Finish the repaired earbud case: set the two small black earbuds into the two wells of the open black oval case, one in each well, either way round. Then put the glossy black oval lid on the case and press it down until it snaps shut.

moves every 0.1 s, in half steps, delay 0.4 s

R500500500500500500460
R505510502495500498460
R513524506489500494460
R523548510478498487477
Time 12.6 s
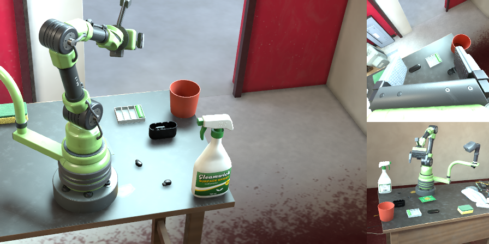C538 R472721619511552585599496489094

R536570514465496482500
R544594512453494474500
R551614509444490469500
R550624497438486465500
R547628483434482466500
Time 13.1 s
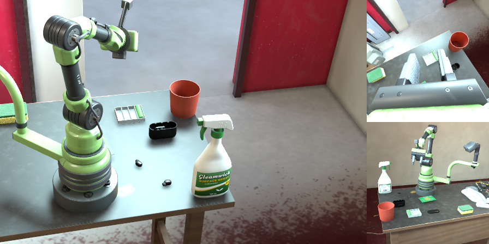C538 R474725620513557581599491490037

R540626465433478467500
R530622451432476470500
R520616438431474474500
R513610426431472478500
R506606413431470485500
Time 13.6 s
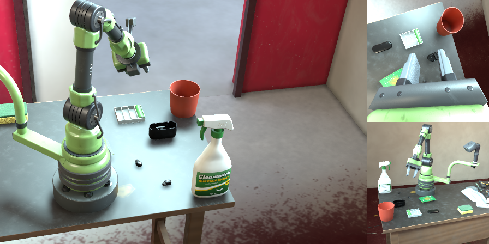C538 R484748621523581555595469507037

R501600407431468489500
R496594405431466494500
R493590403429466496500
R490582407434468501500
R490574416441470503500
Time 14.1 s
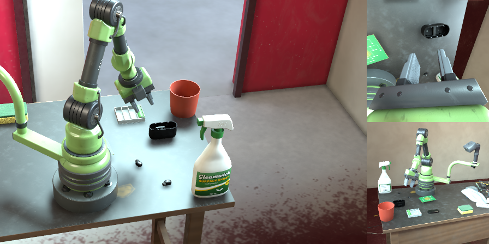C538 R488771607531594517584465541037

R493560434452476504500
R493548451465482504500
R496532469477490503500
R498518484
hold
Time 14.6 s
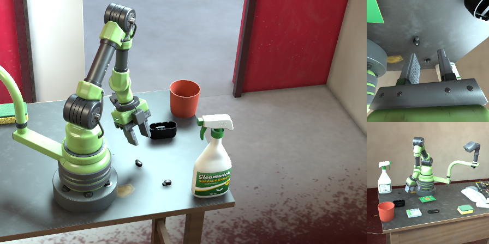C538 R487787591532593484572487568037

hold
hold
R502502499500500500490
R510508492500502500500
R517516484500504500500
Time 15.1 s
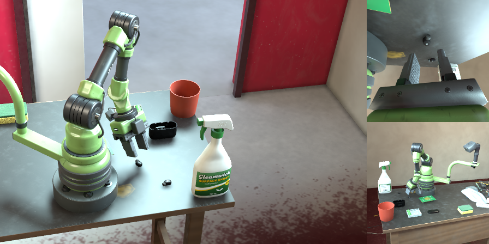C538 R486793584533590471566500575037

R520530481500506500500
R517540484
R511542489
R505538496
R501528497
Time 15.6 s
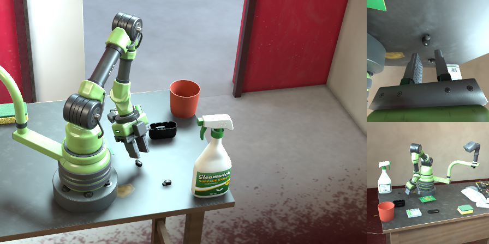C538 R488795583533590471567500574027

R502520499
R500512500
hold
hold
R500500500
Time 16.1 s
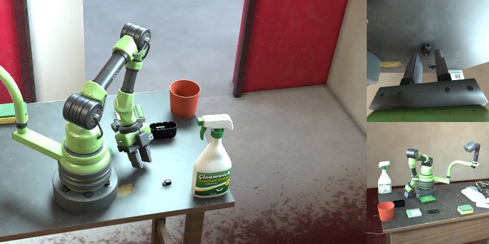C538 R490802581532590470568500573027

hold
hold
R500500500500500500486
hold
hold
hold
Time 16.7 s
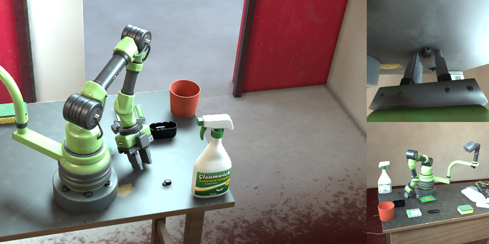C538 R490804581532590470568500573027

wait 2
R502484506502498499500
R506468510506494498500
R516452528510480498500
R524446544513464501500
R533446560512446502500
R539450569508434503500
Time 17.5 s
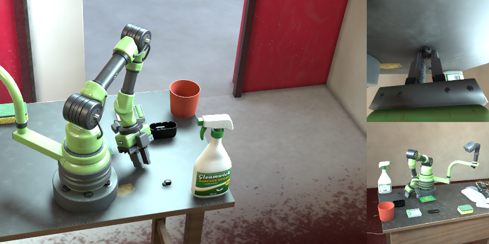C538 R490803581532590471568499573015

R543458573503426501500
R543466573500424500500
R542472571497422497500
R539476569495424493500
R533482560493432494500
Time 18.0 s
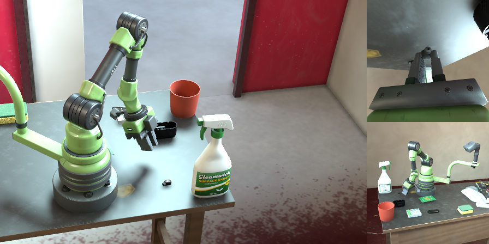C538 R495792591537592488543494590015

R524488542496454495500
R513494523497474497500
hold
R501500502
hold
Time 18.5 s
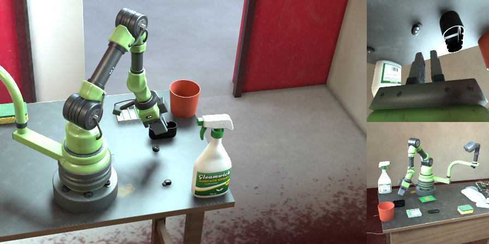C538 R503787605541591506493496600013

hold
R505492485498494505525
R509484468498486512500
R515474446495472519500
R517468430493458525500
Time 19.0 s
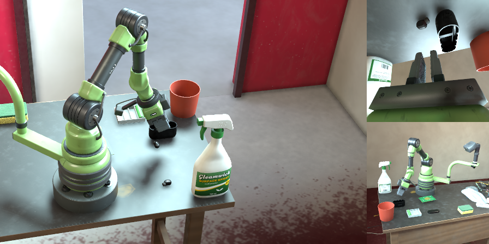C538 R504787607541591508485497599013

R515470429488442524500
R510478440484432524500
R504490457480424519500
R498500475476420516500
R492508490476420514500
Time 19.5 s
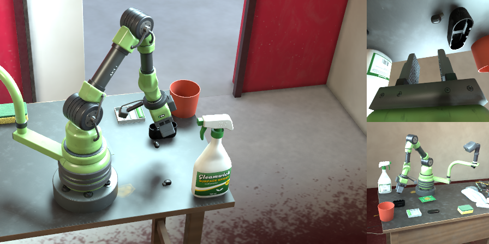C538 R506783599529595512470498595038

R490514502473420513500
R487518512472420511500
R487522520471418509500
R485526526471418509500
R484530530471418508500
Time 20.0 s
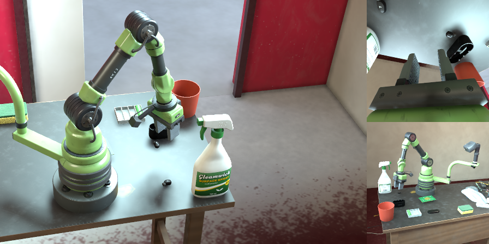C538 R507781592511599508425503566038

R485534532471420508500
R486536534470420506500
R486536534472428505500
R487534531475436502500
R490528523479450502500
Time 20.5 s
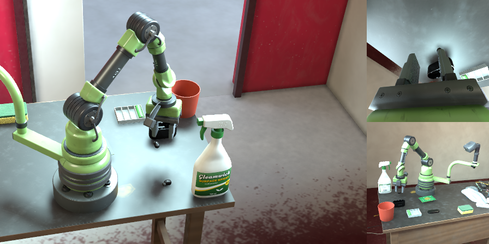C538 R504786597504600492401505514038

R492524518486462502500
R496516510492478501500
R498508505496488500500
hold
hold
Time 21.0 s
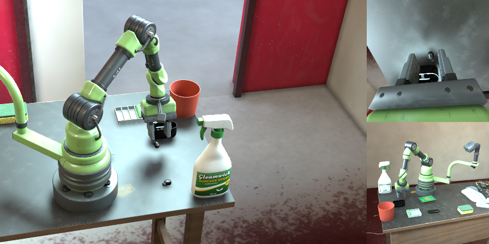C538 R501793603509597476405501468038

hold
hold
R502512495500500500490
R503524490
R502536488
R503542490
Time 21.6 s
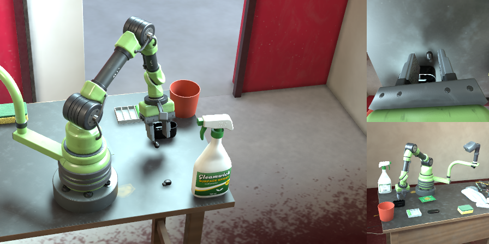C538 R500794604511596474408500461038

R501540493
R501534497
R499524498
R500516500
R500510500
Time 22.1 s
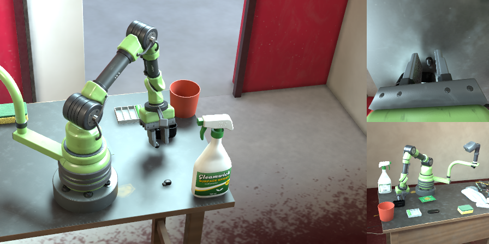C538 R501800602511596474408500461028

hold
hold
hold
hold
R500500500500500500497
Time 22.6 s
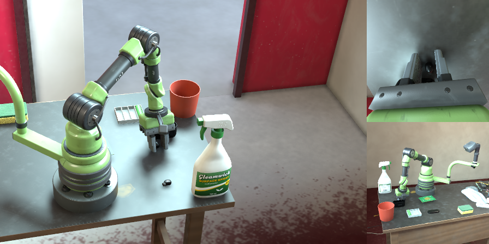C538 R501804602511596474408500461028

R500500500500500500496
R500500500500500500497
hold
R500500500500500500497
hold
R500500500500500500497
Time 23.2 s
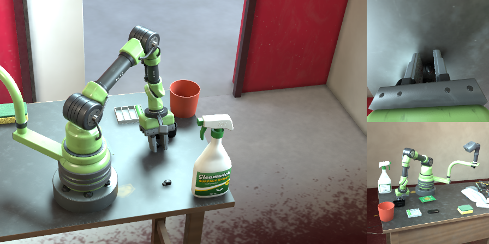C538 R501804602511596474408500461022

hold
R500500500500500500497
hold
R500500500500500500497
hold
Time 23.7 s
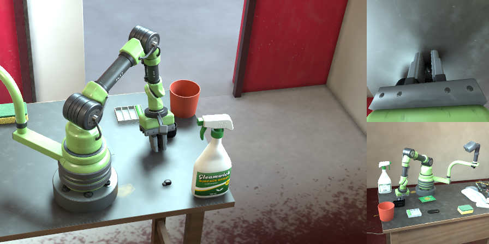C538 R501804602511596474408500461016

hold
R504484498502498499500
R509468494503494497500
R518454491501478493500
R529450486501462491500
R534452484498446490500
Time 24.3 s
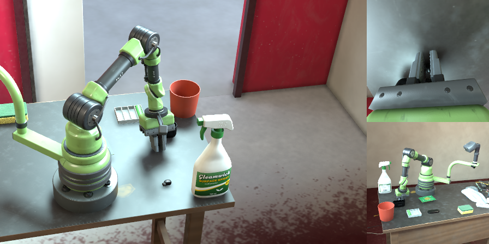C538 R501804602511596474408500461012

R534458484495436489500
R530464488494430490500
R522470495493426492500
R515474505493424494500
R505478513492424497500
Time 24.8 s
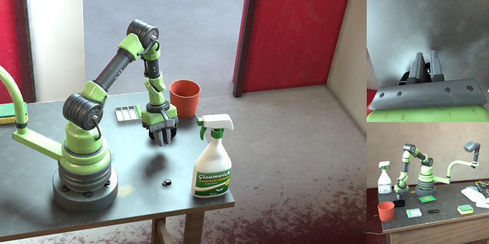C538 R505796600519596478416504446012

R497480520492424497500
R488484529495424498500
R482486535495424498500
R475488540495426498500
R473490541495432498500
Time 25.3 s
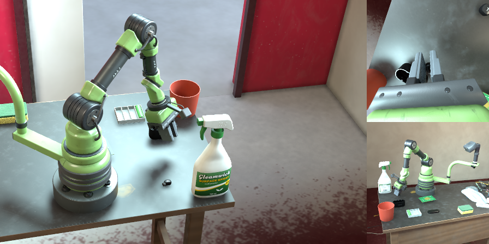C538 R509790599533593487453505412012

R472492537497440499500
R478496531498454501500
R482498525498466501500
R489500515
R495500509500490500500
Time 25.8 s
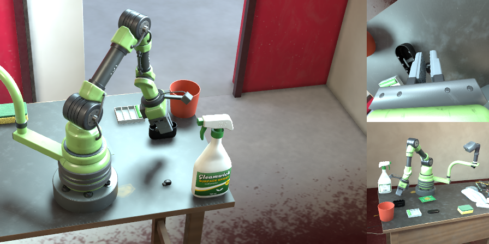C538 R506787606538593502504501400012

hold
hold
R500500500
hold
R501500508
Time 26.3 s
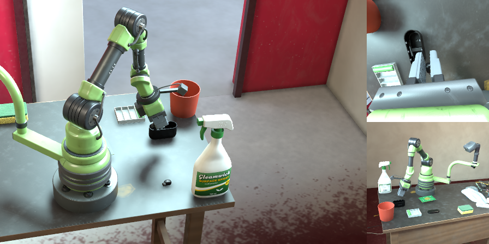C538 R502787610536593510526500404012

R504502520500502500500
R506508532
R509516537500502500500
R507522534500502500500
R505526524
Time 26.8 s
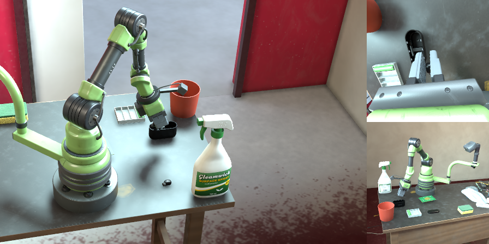C538 R502787611536593510527500404012

R503524514
R500520506
R501514502
hold
R500502500
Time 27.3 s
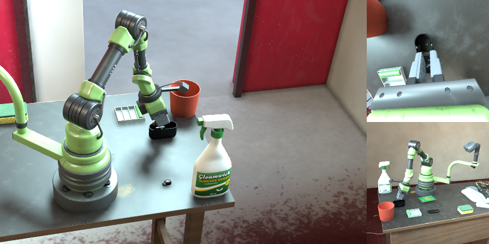C538 R504791617536593509526500403012

hold
hold
R500500500
R500500500500500500511
hold
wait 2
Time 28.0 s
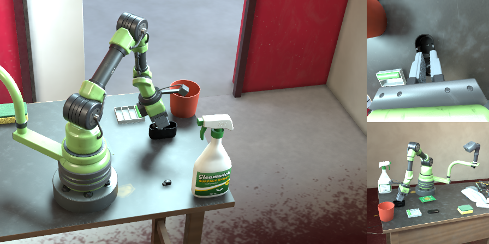C538 R504793618536593510526500403012

hold
hold
R501488491502506499526
R503478480504512498500
R505472459504526498500
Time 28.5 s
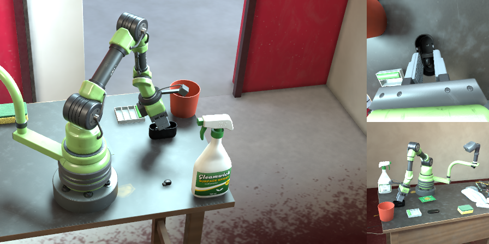C538 R504793618536593510526500403023

R508474439504540500500
R509480416503554501500
R510488401503564501500
R510494392503570501500
R510500390500574500500
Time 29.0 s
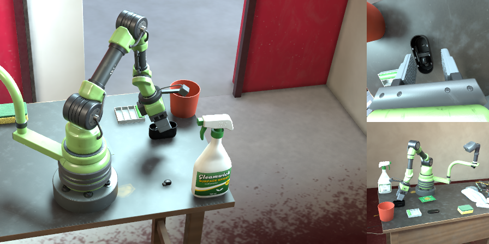C538 R504790615537592509520501402049

R509504389500576500500
R508510387497576499500
R507514385497576499500
R506516387496574500500
R505520395496568500500
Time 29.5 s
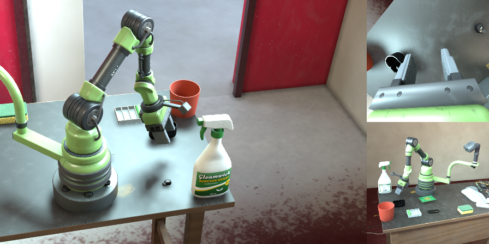C538 R507787594537593493472504404049

R505522405496558502500
R502524426496544502500
R502524447497532503500
R501518470497518503500
R500510485
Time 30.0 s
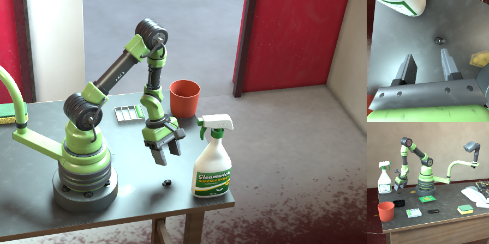C538 R508790574530592476432503426049

hold
hold
hold
R503512497500498500490
R506524493
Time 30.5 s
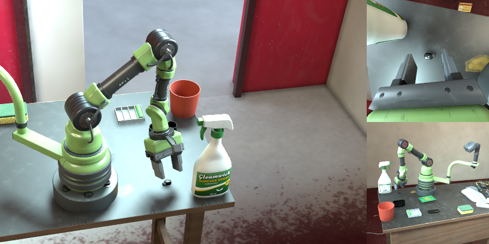C538 R509794563522592469418500443049

R507536491500496500500
R506540493
R502538495
R501534497
R500526500
R500518500
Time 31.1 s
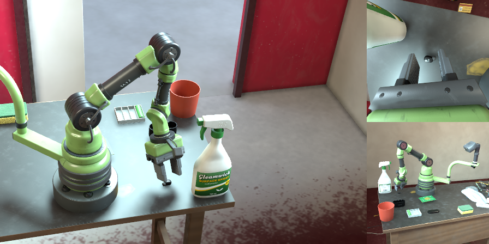C538 R510797562522592468418500442039

hold
hold
hold
hold
R500500500500500500485
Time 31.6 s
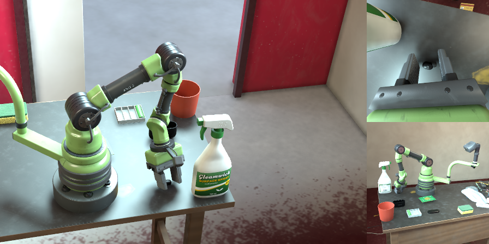C538 R510803562523592469419500441039

hold
hold
hold
hold
hold
R500486504499498498500
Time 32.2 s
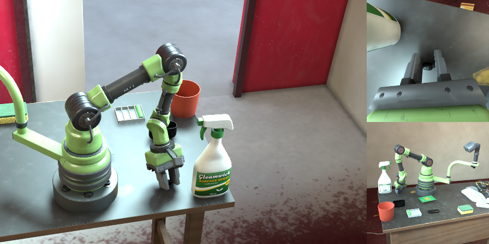C538 R510804562523592469419500441026

R501470513500494496500
R499448530496484491500
R499434550492472486500
R499426576488462481500
R498424596485456478500
R496428614482456477500
R495436625485462478500
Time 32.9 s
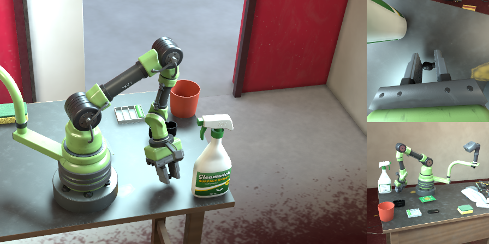C538 R510800564526592469421502439026

R493452632489476483500
R493468637494488490500
R491486637498502501500
R489504638505514511500
R487518628511520521500
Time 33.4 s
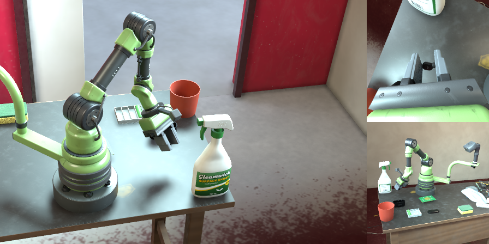C538 R510785582547583470441504419026

R488526613515522526500
R490528588515518526500
R493524563512514523500
R498518538
hold
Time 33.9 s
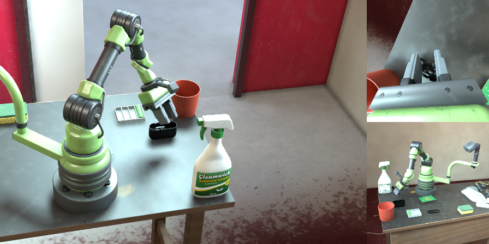C538 R507783611545584469439503421026

R500504506
R501502502503500501500
hold
R500500500
hold
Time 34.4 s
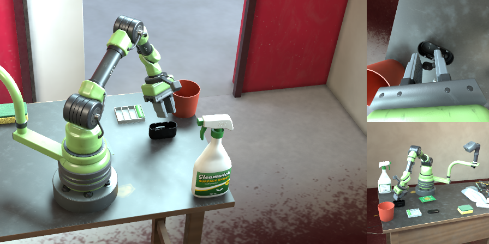C538 R506786621532590470433500426026

R504500494
R516502485
R525508477
R530516473
R524522475
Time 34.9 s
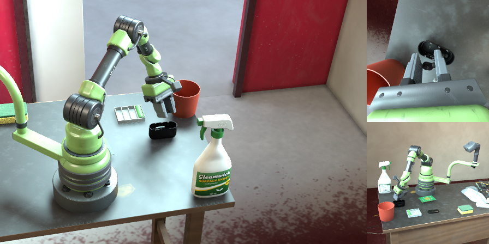C538 R506786621532591472433500426026

R517526482
R509526490
R503522497
hold
R501506502
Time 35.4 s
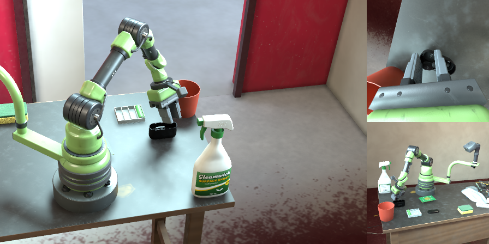C538 R511789617531591471433500426026

hold
hold
hold
R500500500500500500511
hold
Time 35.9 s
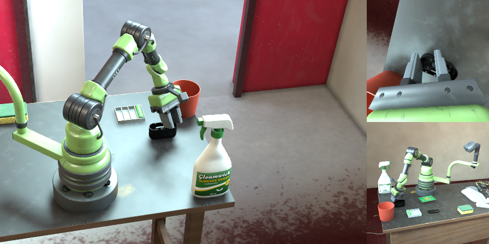C538 R512792617532590471433500426026

hold
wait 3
R490490502500496500520
R475478508500490500500
R448472515498480501500
R423474523496468502500
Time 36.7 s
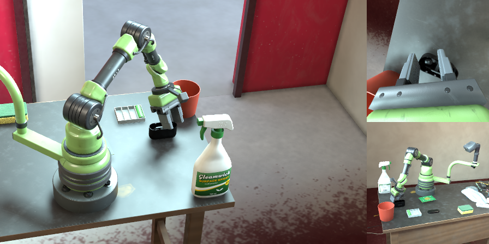C538 R512792617532590471433500426037

R395480529494456502500
R376488535493446503500
R362494539493440503500
R359500540494438502500
R357506541496436502500
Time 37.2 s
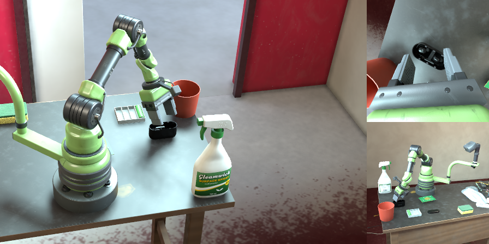C538 R505789618534590474440500420057

R355510542500436500500
R354514544503438501500
R357516541505440502500
R369520538506448504500
R384522534506454504500
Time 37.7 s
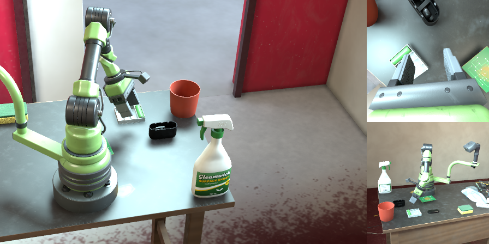C538 R479787626542590485475495403057

R412524527506466504500
R437524519503476503500
R463518511
hold
hold
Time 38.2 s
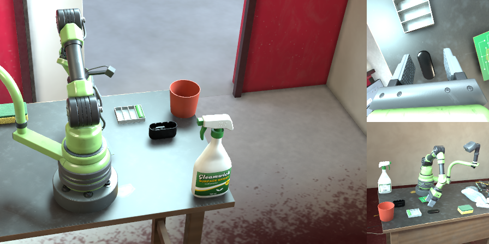C538 R449791634543590506517499402057

hold
hold
R507510501500500500490
R512522504
R514536503
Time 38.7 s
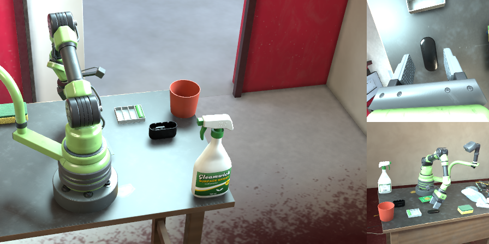C538 R443794636542590511525500403057

R512542502
R507540501
R504534500
R502526499
R500518500
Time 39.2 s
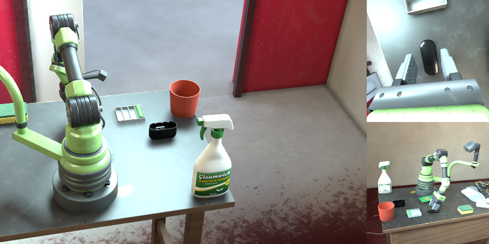C538 R445797636542590511525500403047

R500510500
hold
hold
hold
R500500500500500500477
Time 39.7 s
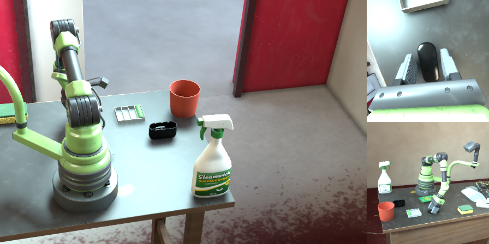C538 R445803636542590511525500403047

hold
hold
hold
hold
hold
R504486500
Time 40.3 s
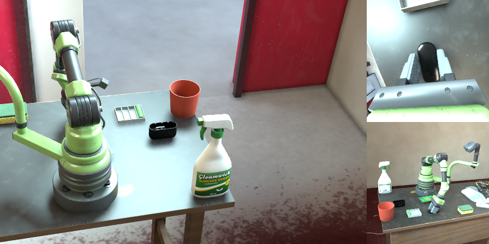C538 R445804636542590511525500403035

R513472499503502501500
R533456497
R556446495
R582442490
R603444488498500501500
R617452485
R623458485
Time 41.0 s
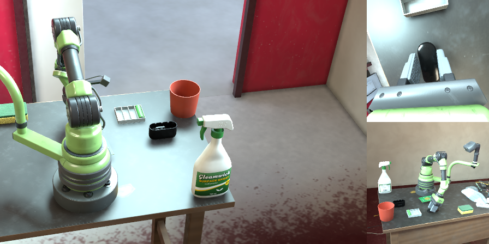C538 R447800636541590511525501403035

R628466485
R628474485
R620482486
R607490487500498496500
R583498492
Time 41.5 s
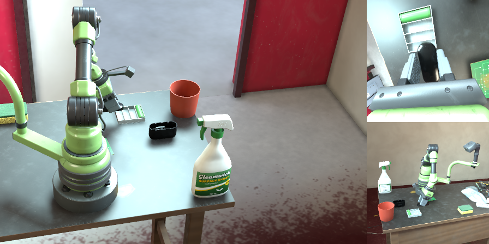C538 R467790634540591511524501403035

R561502495
R535504496
hold
hold
R503500501
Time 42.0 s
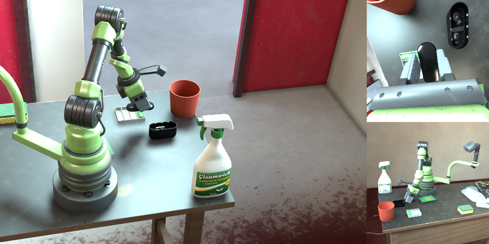C538 R490786632541591511525501403035

hold
hold
hold
R508500493
R516500481
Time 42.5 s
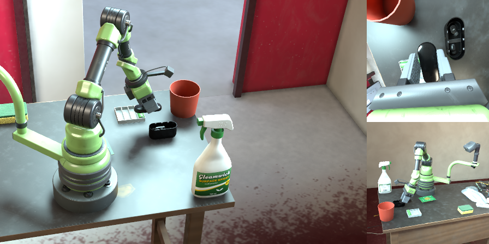C538 R494786631542590511525500403035

R538502461
R557506443
R561516437498500501500
R554524441
R534526460
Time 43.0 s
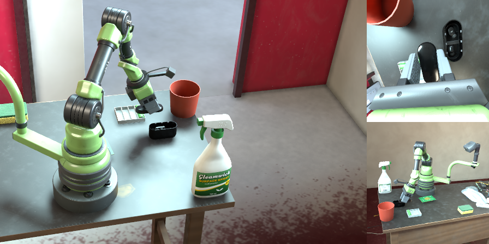C538 R496786630542590511525500403035

R517524478
R507518491
R501514497
R500512500
R500510500
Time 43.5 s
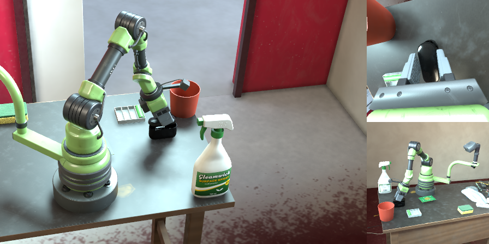C538 R506790620541590511525500403035

R500510500
R500512500
R500514500
R500516500
R500516500
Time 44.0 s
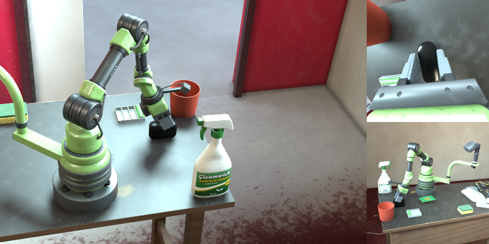C538 R507792619542590511525500403035

hold
hold
hold
R500510500
R500502500
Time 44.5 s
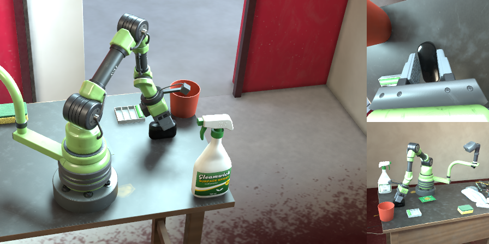C538 R507793619542590511525500403035

R500496500
R500492500
R500490500
hold
hold
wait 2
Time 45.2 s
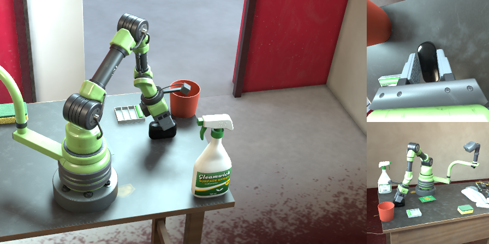C538 R507792619541590511525500403035

R500504500
R500506500
R500508500
hold
hold
R500502500
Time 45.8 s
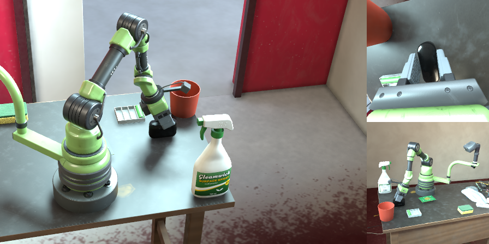C538 R507791619541590511525500403035

hold
hold
hold
R500498500500500500540
R500498500500500500540
R500496500500500500540
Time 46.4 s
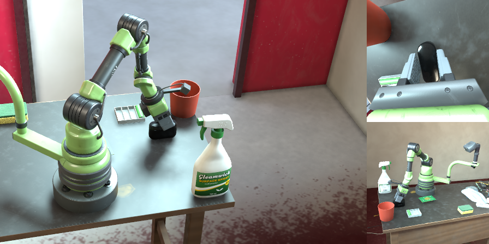C538 R507793619541590511525500403035

R500494500500500500534
R500488500
R498476501
R493450499
R486422497
R476400495
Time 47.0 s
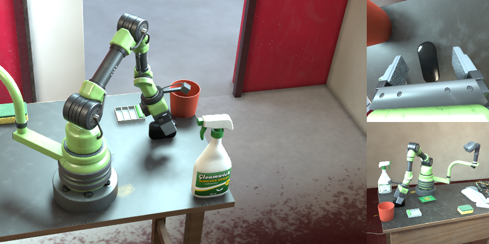C538 R507792619541590511525500403094

R467394492
R465410493
R468432491
R478460494
hold
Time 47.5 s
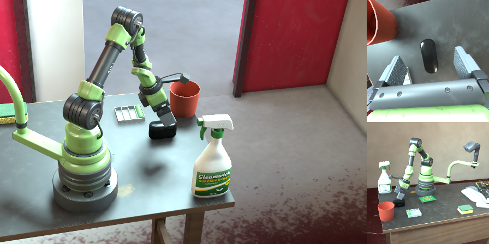C538 R506783619542590511525500403094

hold
hold
hold
hold
hold
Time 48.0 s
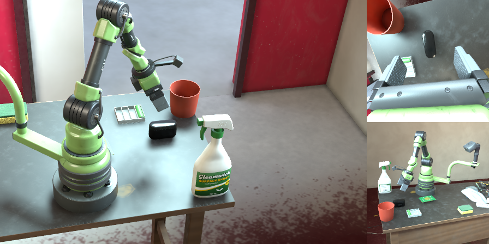C538 R500768617542590511525500403094

hold
hold
hold
hold
hold
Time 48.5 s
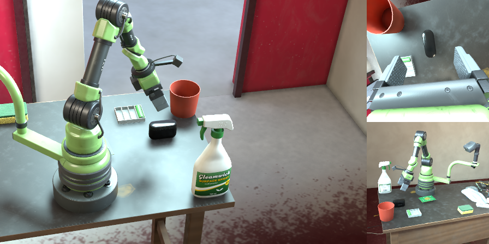C538 R499768617541590511525500403094

hold
hold
hold
hold
hold
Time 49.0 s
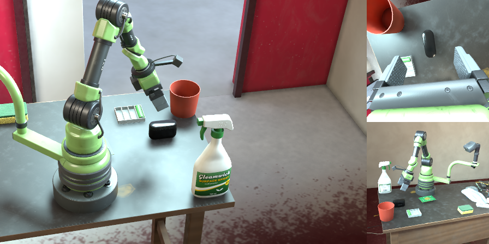C538 R499768617541590511525500403094

done
